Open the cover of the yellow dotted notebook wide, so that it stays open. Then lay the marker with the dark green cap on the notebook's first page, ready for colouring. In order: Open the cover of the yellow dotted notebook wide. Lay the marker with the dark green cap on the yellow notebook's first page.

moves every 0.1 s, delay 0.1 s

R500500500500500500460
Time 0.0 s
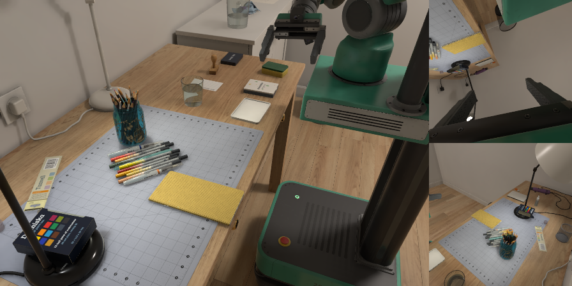C537 R543577436465531412591489460110e601488477

R495506497503498504460
R488514493509496510460
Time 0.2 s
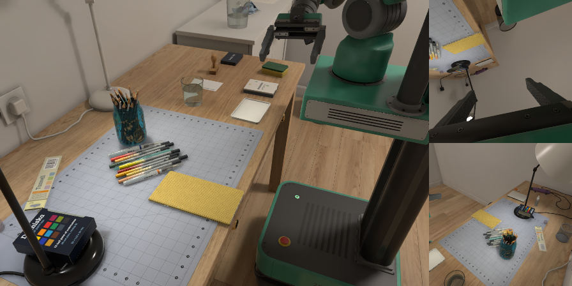C537 R542577436465531412592491461110e600488477

R481521489513493515500
R478526487516492517500
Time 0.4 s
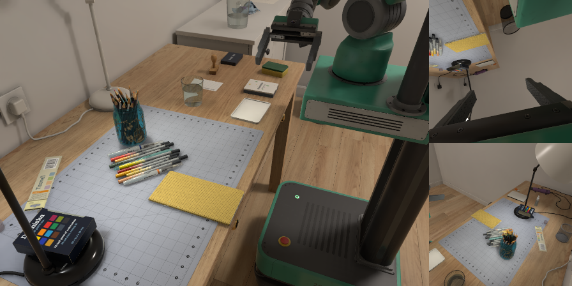C537 R538582433466536413594504465103e599488477

R476528487517491518460
R475528486518490519460
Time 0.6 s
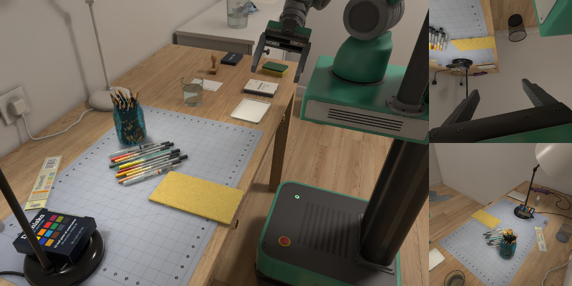C537 R533587431467542415594520473085e597489477

R475528486518489519460
R475528487517489519460
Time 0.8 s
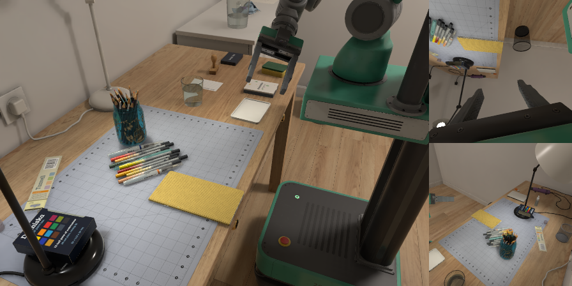C537 R528593428468548418592535485067e594490477

R475528487517488518460
R475527487517487517460
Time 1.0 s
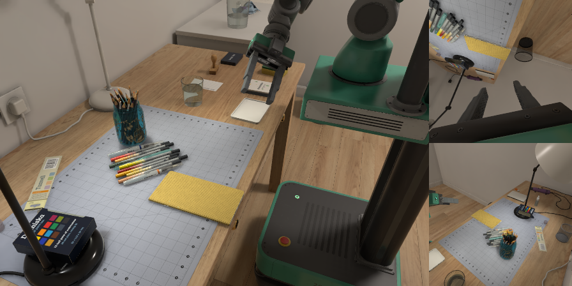C537 R523599425469553421588548498049e590492477

R476527486517486517467
R476528486517485517500
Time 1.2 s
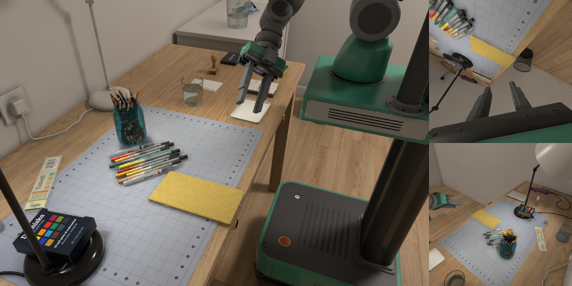C537 R518605422471559425581557513031e586493476

R475529487517484516500
R475529487516484516500
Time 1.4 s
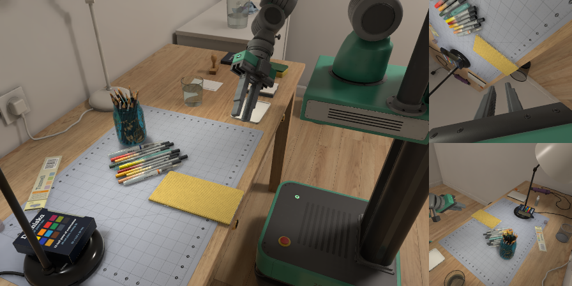C537 R513611419472564429572563529016e581495475

R475531486516483515500
R476533486516483514500
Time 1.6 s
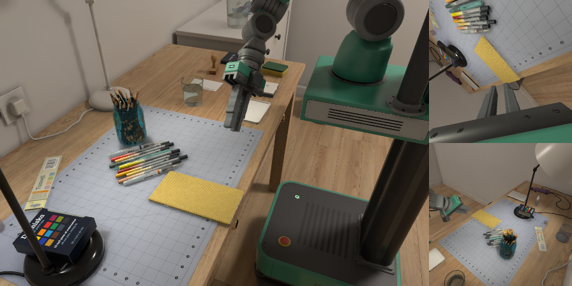C537 R508617416473569433560566544016e576497473

R476537486515482513500
R477541486514483513500
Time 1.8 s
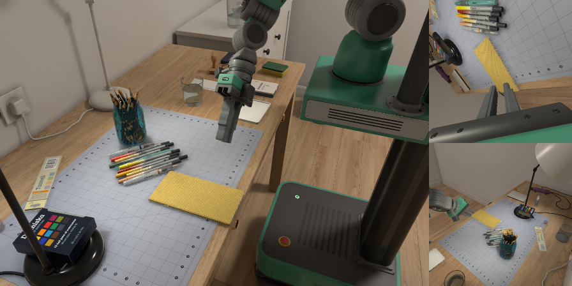C537 R503625413476574437547566559016e569501470

R481540488511486510500
R487537490508491507500
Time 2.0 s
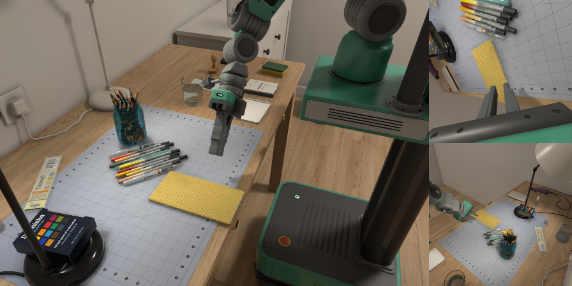C537 R498633410477577441535563569016e563506467

R493526494505495504500
R498512498
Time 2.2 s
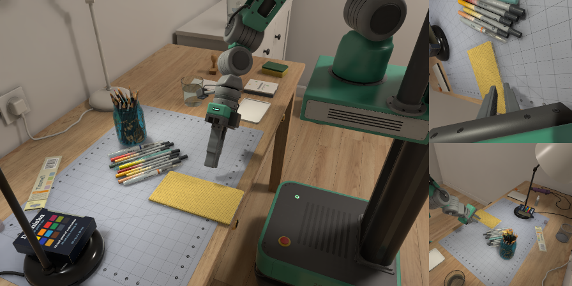C537 R497640409477579443530562573016e559510465

Re507508502
hold
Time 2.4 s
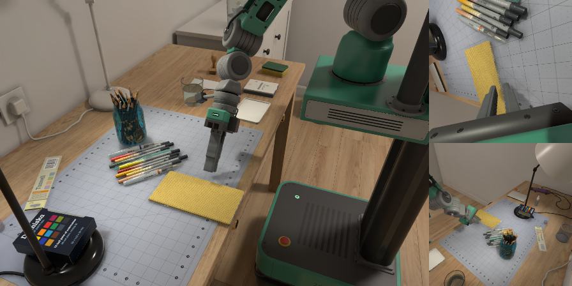C537 R497640409477579443530561573016e559511465

hold
hold
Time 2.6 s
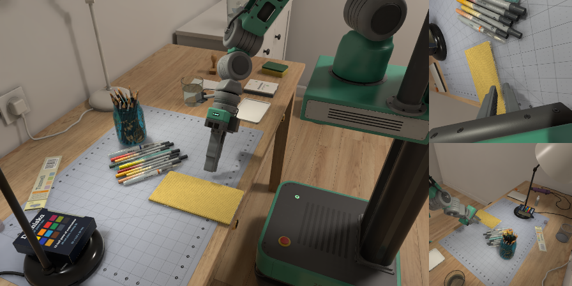C537 R497640409477579443530561573016e560511465

R499500499
R498501497
R497502495
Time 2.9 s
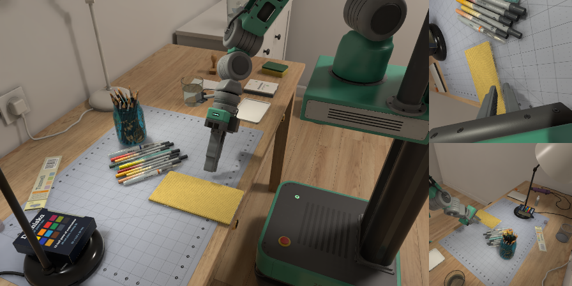C537 R497640409476579443530561573016e560511465

R497502495
R498502495
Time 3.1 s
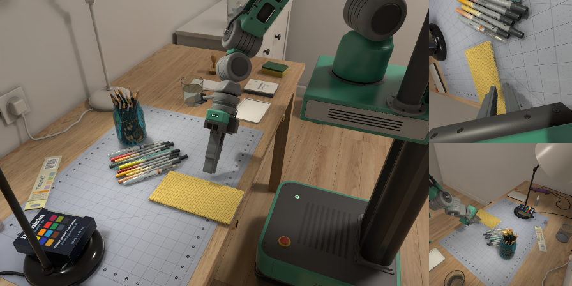C537 R496641407476579443530561573016e559512464

R498502495
R498502495
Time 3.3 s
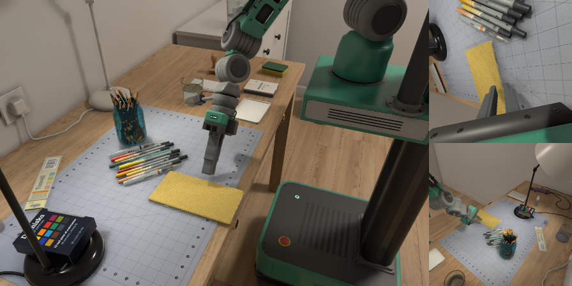C537 R495641406476579443530561573016e558512463

R497502496
R498503497
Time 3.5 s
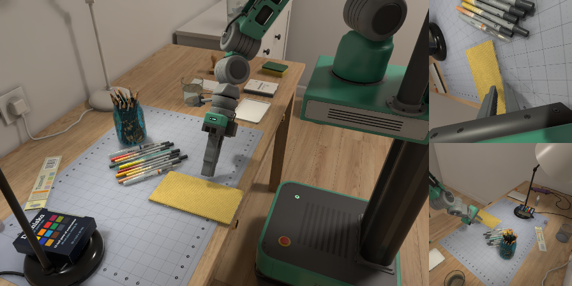C537 R495642405477579443530561573016e558513463

R498505498
R499506498
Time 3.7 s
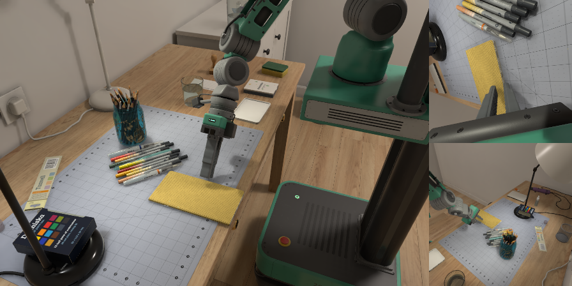C537 R494642405476579443530561573016e557513463

R500506499
R500505500
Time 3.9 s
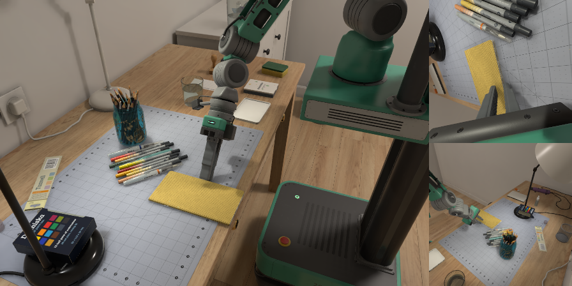C537 R494644404477579443530561573016e556514462

R500500500
hold
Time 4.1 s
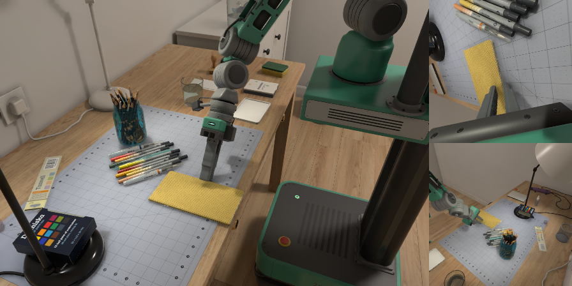C537 R494644404476579443530562573016e556514462

hold
hold
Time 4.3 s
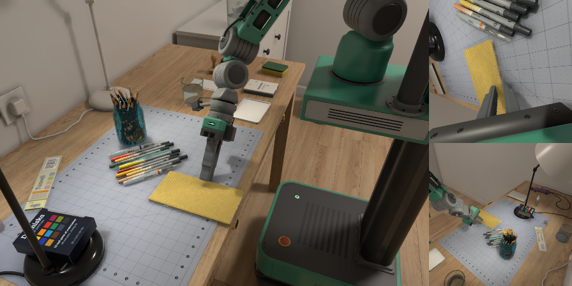C537 R494644404476579443530561573016e556514462

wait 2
R500500499
R499500498
R499500497
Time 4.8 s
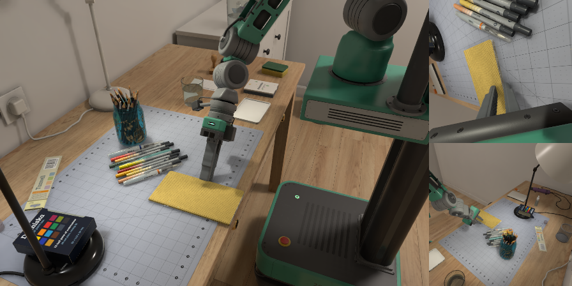C537 R494644404476579443530561573016e556514462

R499500497
R499500497
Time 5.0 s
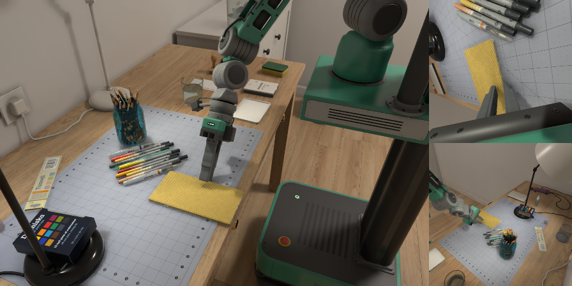C537 R494644403477579443530561573016e556514462

R499499498
R499498498
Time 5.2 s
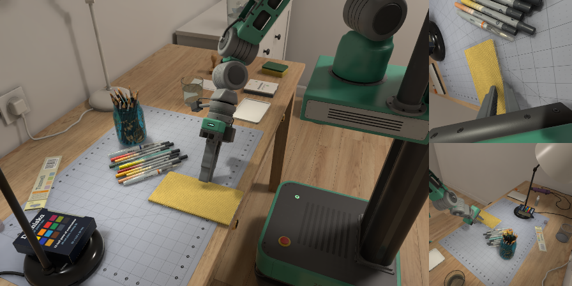C537 R494644403476579443530561573016e556514462

R499496498
R499493497
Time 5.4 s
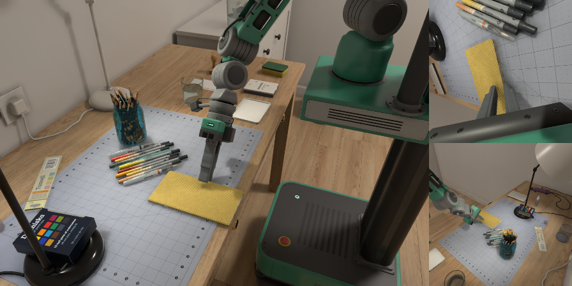C537 R493643402476579443530561573016e557514461

R499490496
R497483493499500500500
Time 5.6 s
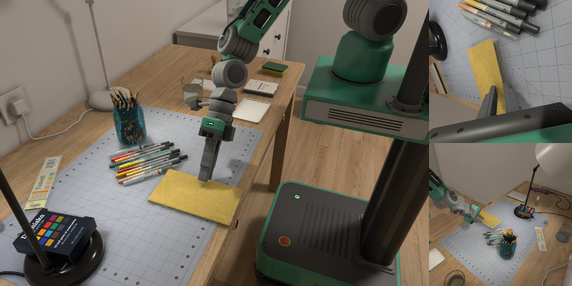C537 R493641402476579443530561573016e558513461

R495476488498500501500
R493471483496500502500
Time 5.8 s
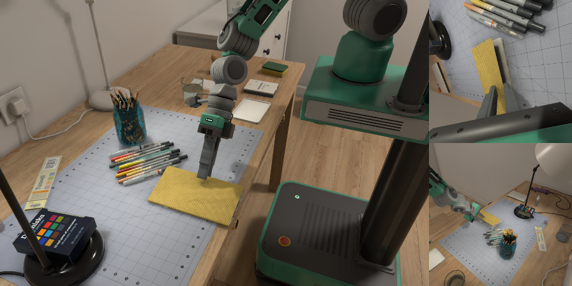C537 R492636399476578442530562572016e559511461

R492469479494500502500
R490470475492500503500
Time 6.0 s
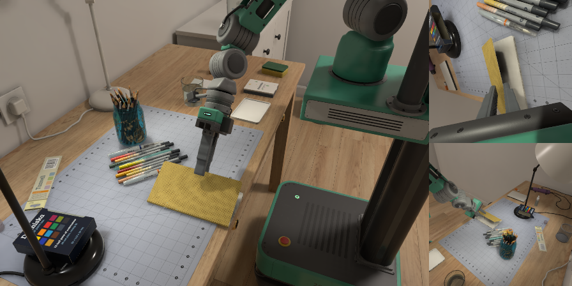C537 R491630395475575439529566570016e561509461

R488474471491500503500
R488481470492499503500
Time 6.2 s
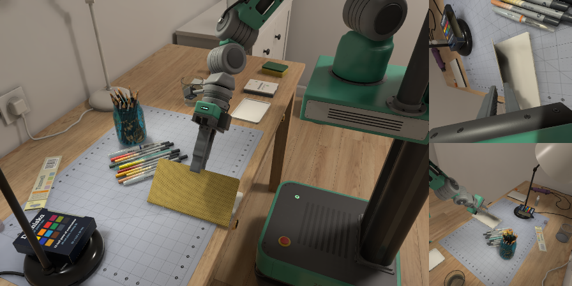C537 R489625391473572436528569567016e561508460

R489487472493499503500
R493493483495500502500
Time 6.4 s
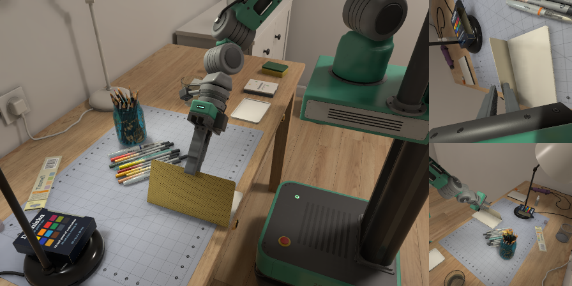C537 R486621383472567431525574562016e560510458

hold
hold
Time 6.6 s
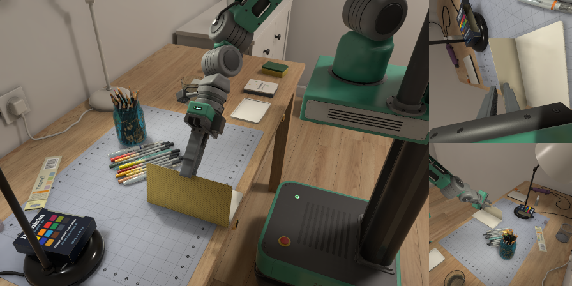C537 R485621381472566430525575561016e559510458

R500500500
hold
R499500498
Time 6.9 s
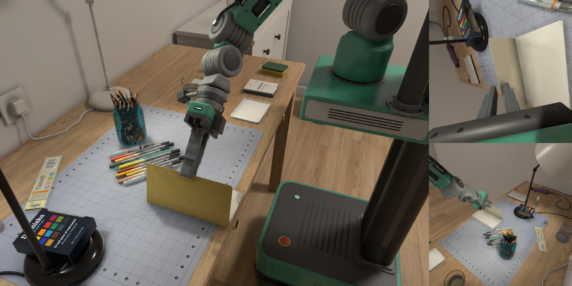C537 R485621381471566430525576561016e559510458

R496499489498500501500
R492498479497500502500
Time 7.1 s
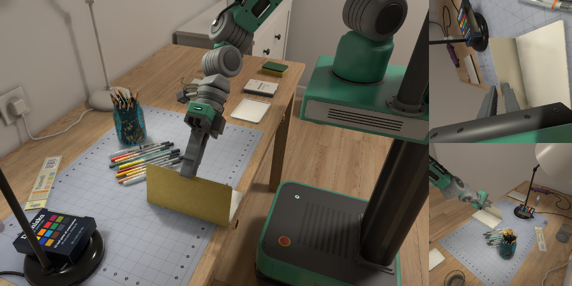C537 R485621381471565430525576560016e558511457

R490498476497500502500
R491496480498500502500
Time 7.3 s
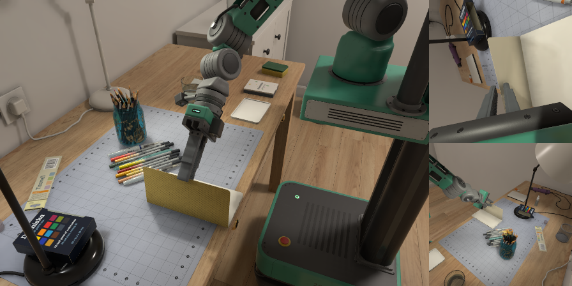C537 R483620376470563428524577559016e557513455

R493487493500499507500
R495479508504497514500
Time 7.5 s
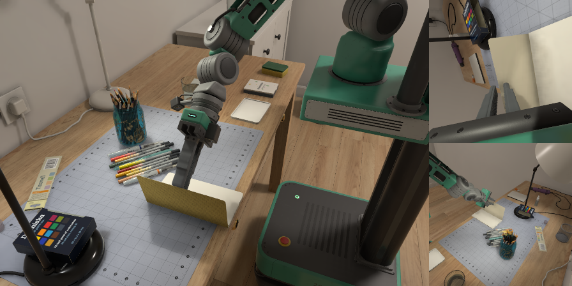C537 R481619372469562428522579558016e557513454

R496482530508495520500
R495491547512494522500
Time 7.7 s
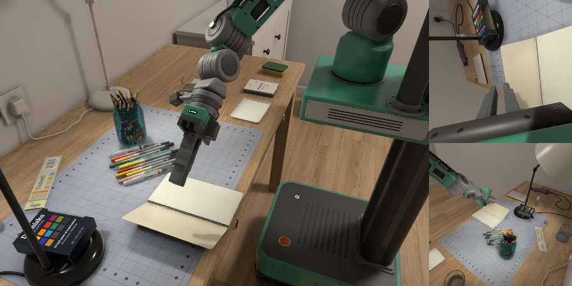C537 R480614375464561429511578561016e561509456

R494497558515494523500
R495500559516494522500
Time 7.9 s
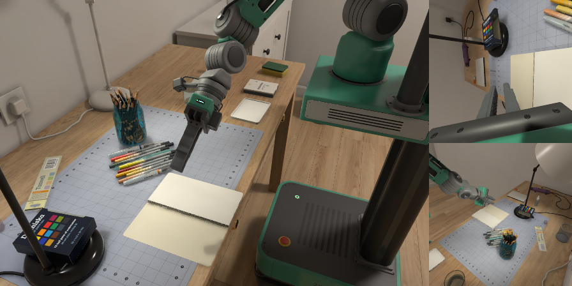C537 R479613386457561433495573569016e566506461

R495503560517494521500
R494507561518493521500
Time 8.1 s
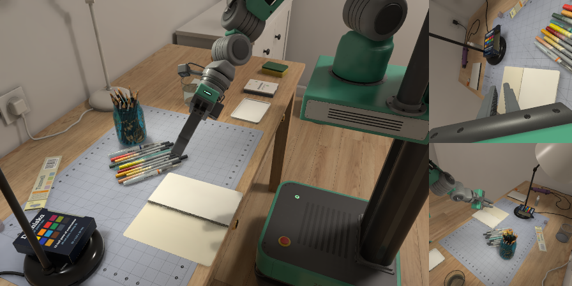C537 R478613395452561437485565574016e567505463

R495509561519493520500
R495512561521494519500
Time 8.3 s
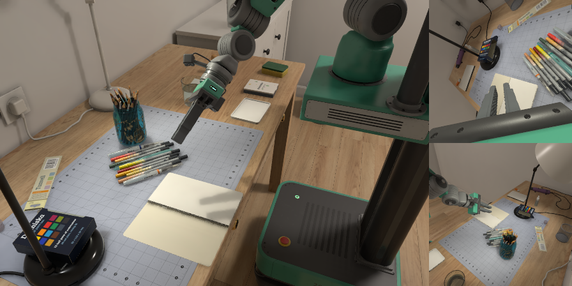C537 R477615411444561443469548582016e571503468

R495514561522495517500
R495515559521495516500
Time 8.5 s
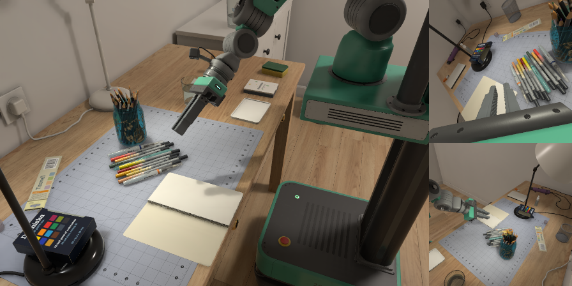C537 R476617424438561450460530586016e572503471

R495514551519495513500
R497512541516496509500
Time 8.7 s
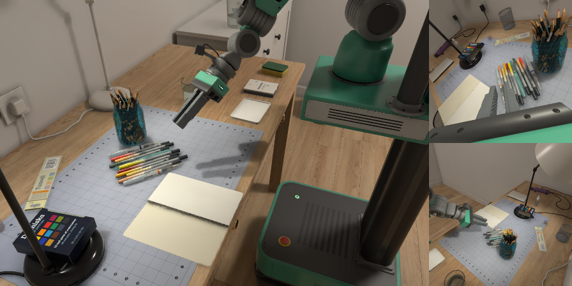C537 R475620436434561456454513588016e572505473

R498506523509498505500
hold
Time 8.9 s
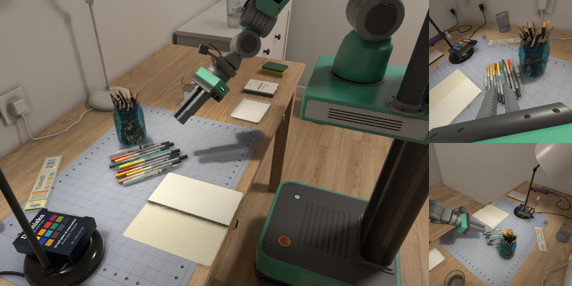C537 R475622443431561461451501587016e572505475

hold
hold
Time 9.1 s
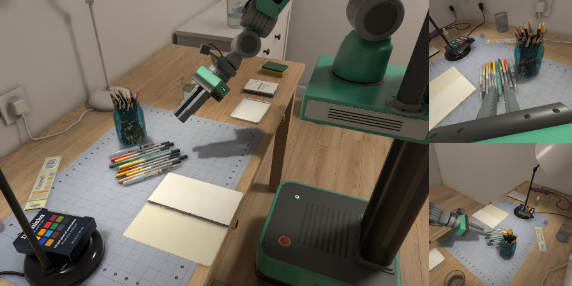C537 R475622444431561461451500587016e572505475

R499516501
R498532501501501500500
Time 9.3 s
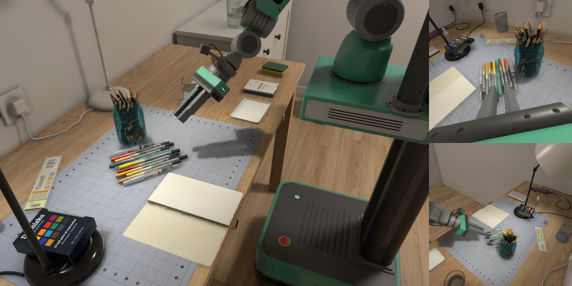C537 R474623444431561461451500587016e571506475

R497540501
R497537500
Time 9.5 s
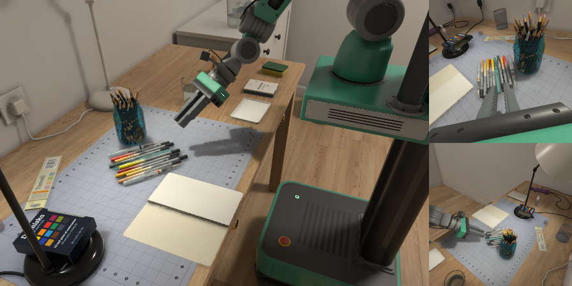C537 R474629444431561462451500587016e568509475

R497531499
R495524498
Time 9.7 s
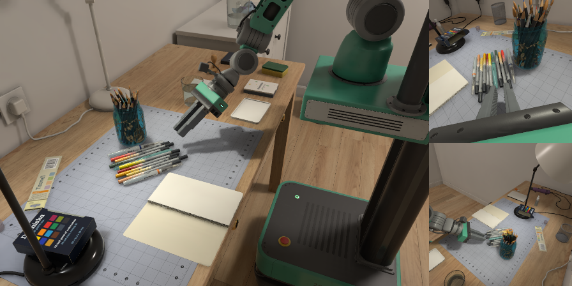C537 R473639444431562462452500588016e561516475

R492514495
R488507493
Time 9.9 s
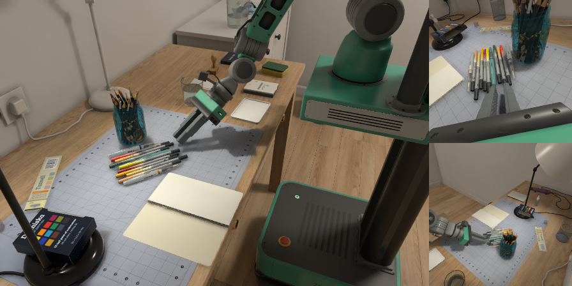C537 R472643443431562462452500588016e558519475

R486502492
R486502492
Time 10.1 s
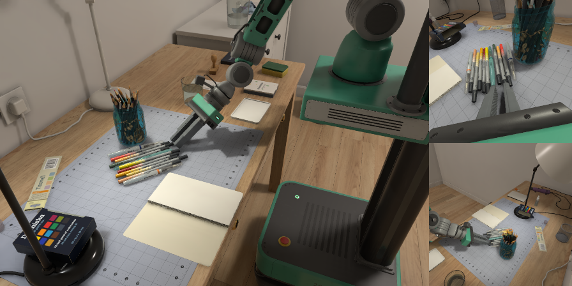C537 R470644442431561462452500588016e557520475

R486502492
R487502493
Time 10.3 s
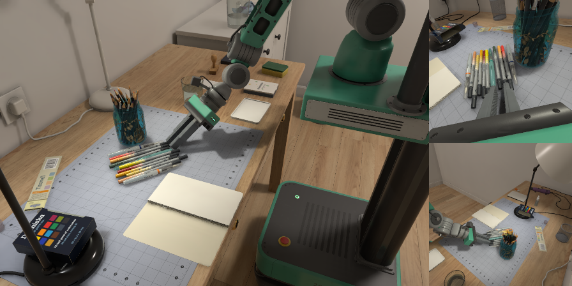C537 R466644440431561462452499588016e555521473

R492502495
hold
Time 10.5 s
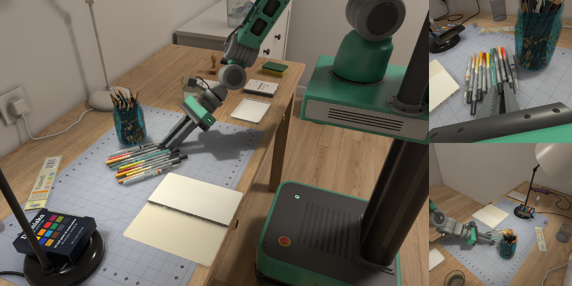C537 R464643439430561462452499588016e555522472

R499502499499500500492
hold
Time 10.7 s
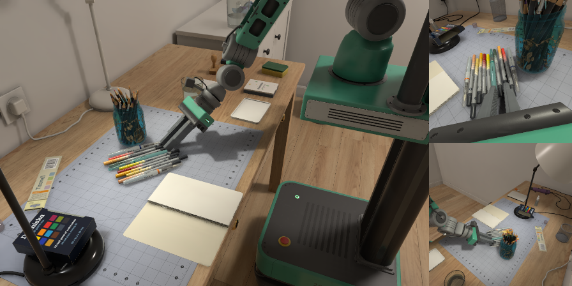C537 R464643439430561462452499588016e555522472

hold
R500502499500500499500
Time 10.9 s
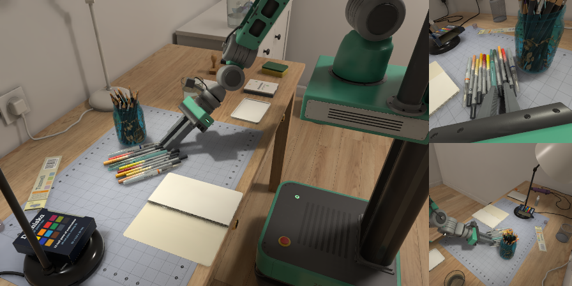C537 R464643439430561462452500588016e555522472

hold
hold
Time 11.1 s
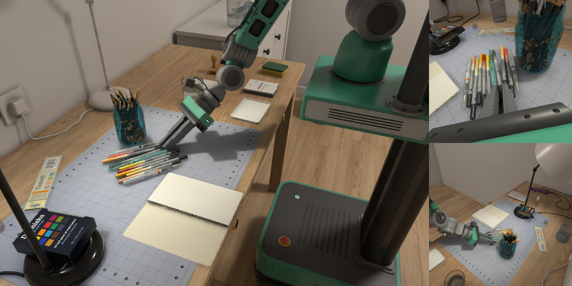C537 R463643439430561462452500588010e555522472

hold
R500502500500500500497
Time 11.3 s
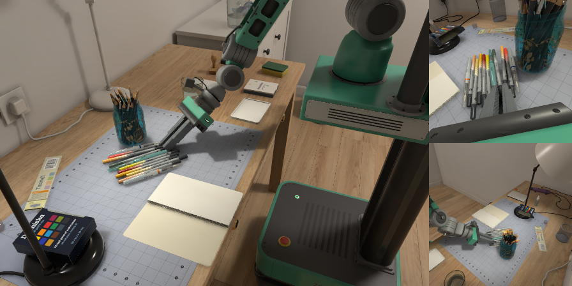C537 R463643439430561462452500588010e555522472

hold
hold
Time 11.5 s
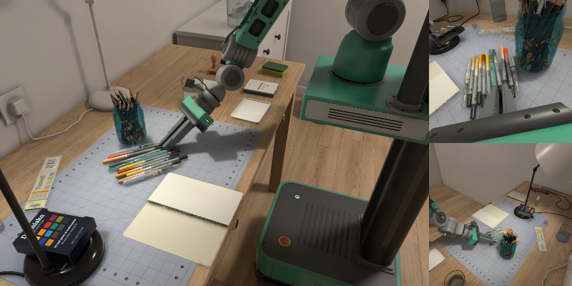C537 R463643439430561462452500588010e555522472

hold
R501495500
R502487499
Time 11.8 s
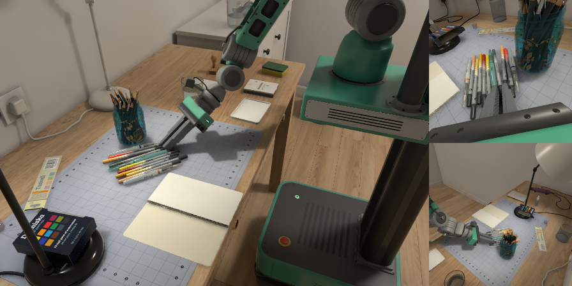C537 R464643439430561462452500588010e555521472

R505479495500501500500
R511479489500504499500
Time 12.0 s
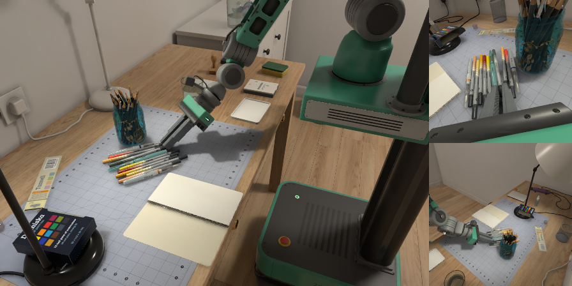C537 R464640438430561462452500588010e558518471

R520485477500508499500
R530493466500511500500
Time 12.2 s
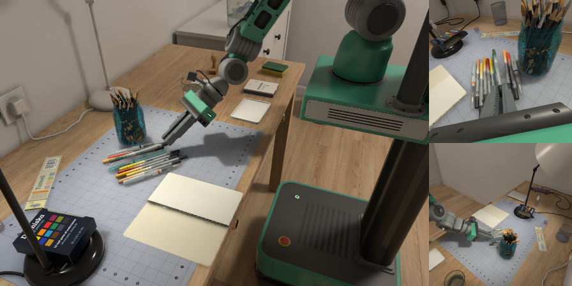C537 R467636436429561465456500590010e562513467

R537498459500513500500e528490459
R538499458501514500500e530496456
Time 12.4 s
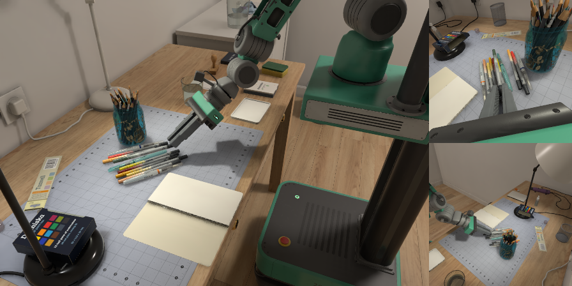C537 R474635428427562471463500593010e567511459

R538498457501515500500
R537498457500515501500
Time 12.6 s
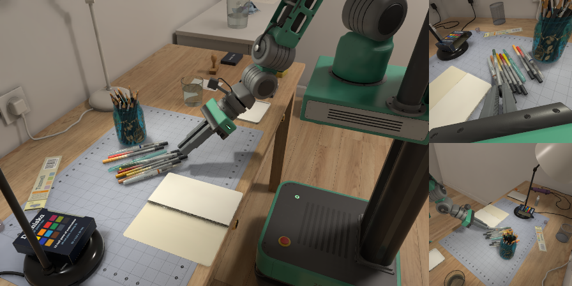C537 R480635421425562477470500596010e571511454

R537499458500515501500
R537500459500514501500
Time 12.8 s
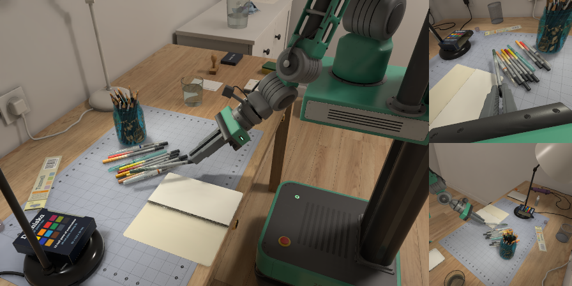C537 R489635410422562487483500599010e579513441

R533503464500513500500
R529508468500511500500
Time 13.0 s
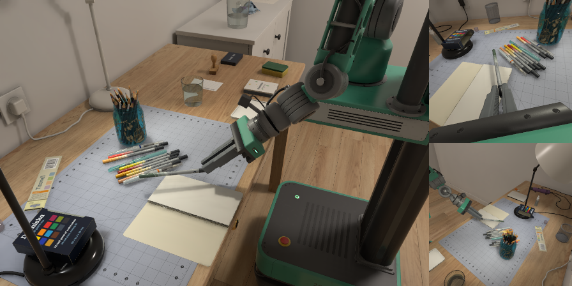C537 R495634403421561493491500600010e582514437

R524513473500509500500
R518516480500507500500
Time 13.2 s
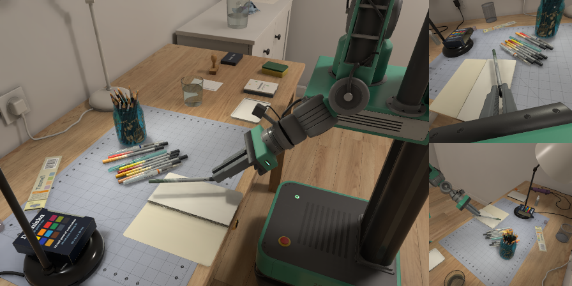C537 R503636395421561501501500600010e587520428

R511515489
R505512495500501500500
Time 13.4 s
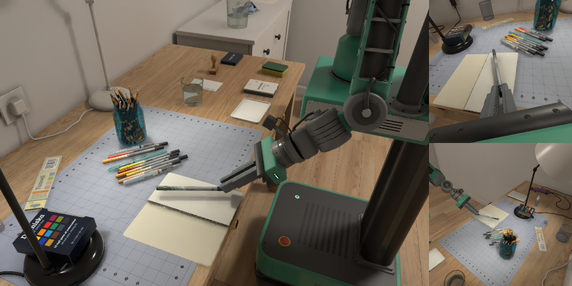C537 R506640391421561504506500600010e588524424

R502507499
hold
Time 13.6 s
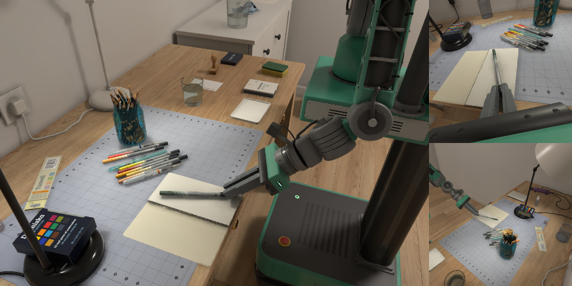C537 R507642391421561505506500600010e588525423

R500502500
hold
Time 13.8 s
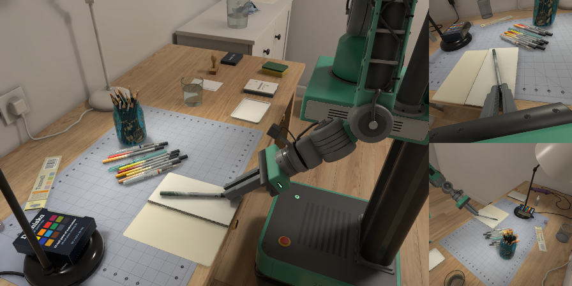C537 R507642391421561505506500600010e588525423

R500500500500500500500
hold
hold
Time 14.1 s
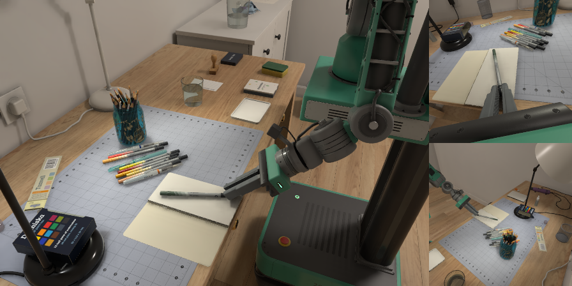C537 R507642391421561505506500600010e588525423

hold
R500500500500500500512
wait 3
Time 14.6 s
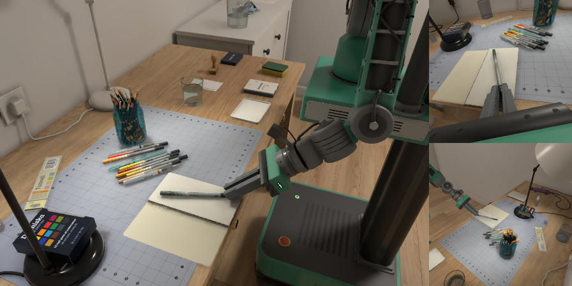C537 R507642391421560505506500600010e588525423

hold
hold
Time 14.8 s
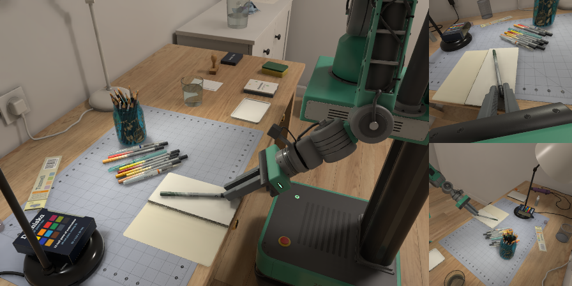C537 R507642390421561505506500600022e588525423

hold
R502496500
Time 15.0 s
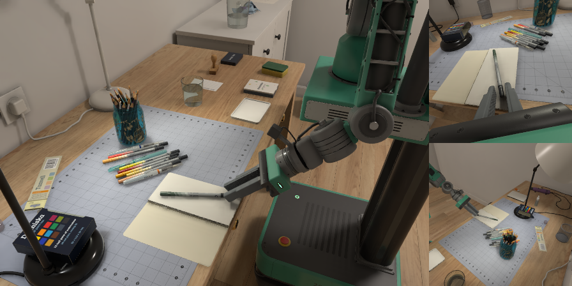C537 R507642390421561505506500600022e588525423

R504491500500500499500
R506481502500496499500
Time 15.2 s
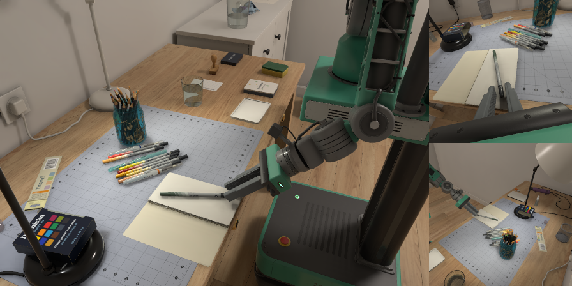C537 R507641390421561505506500600022e588525423

R508470505500492500500
R511461508500488500500
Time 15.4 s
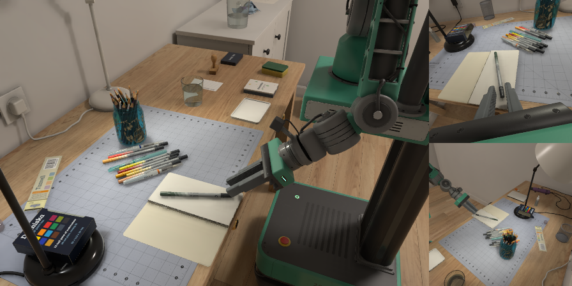C537 R509634391421561500500500600022e590518429

R514459509500485500500
R513464510500486500500
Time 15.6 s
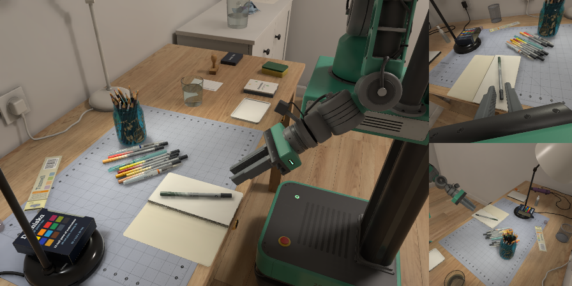C537 R512625393421561492490500599022e593509438

R511474508500489500500
R506485504500493500500
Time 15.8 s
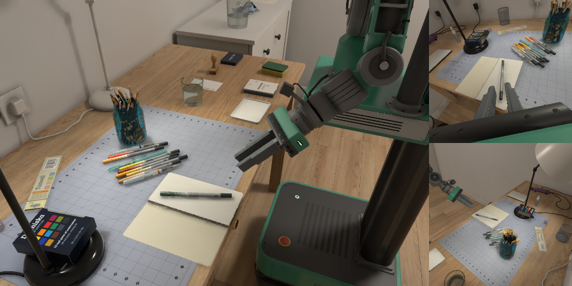C537 R515619395422561485481500598022e595504446

hold
hold
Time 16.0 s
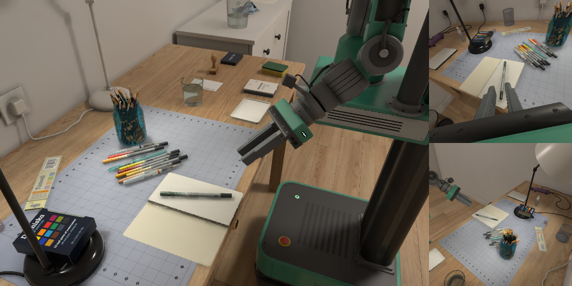C537 R515618395423561483478500598022e596503448

hold
hold
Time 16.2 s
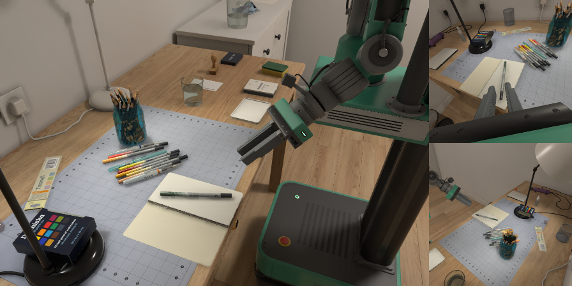C537 R515618395423561483479500598022e596503448

hold
hold
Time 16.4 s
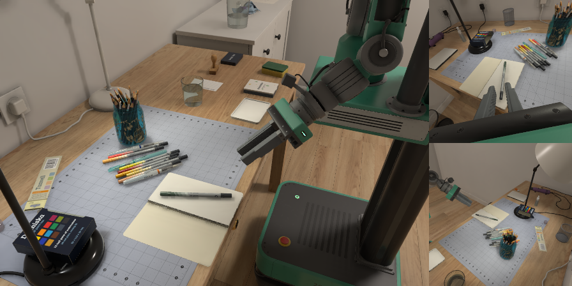C537 R515618395423561483479500598022e596503448

hold
hold
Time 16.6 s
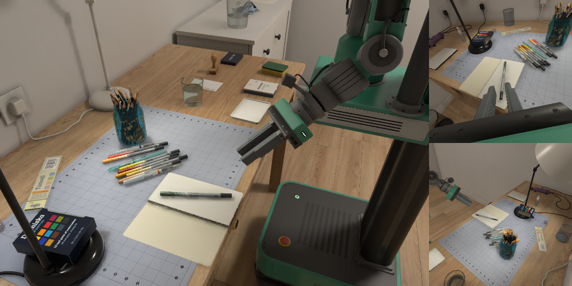C537 R515618395423561483479500598022e596503448

hold
hold
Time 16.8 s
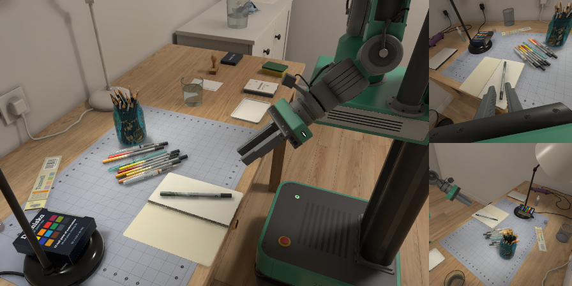C537 R515618395423561483479500598022e596503448

done
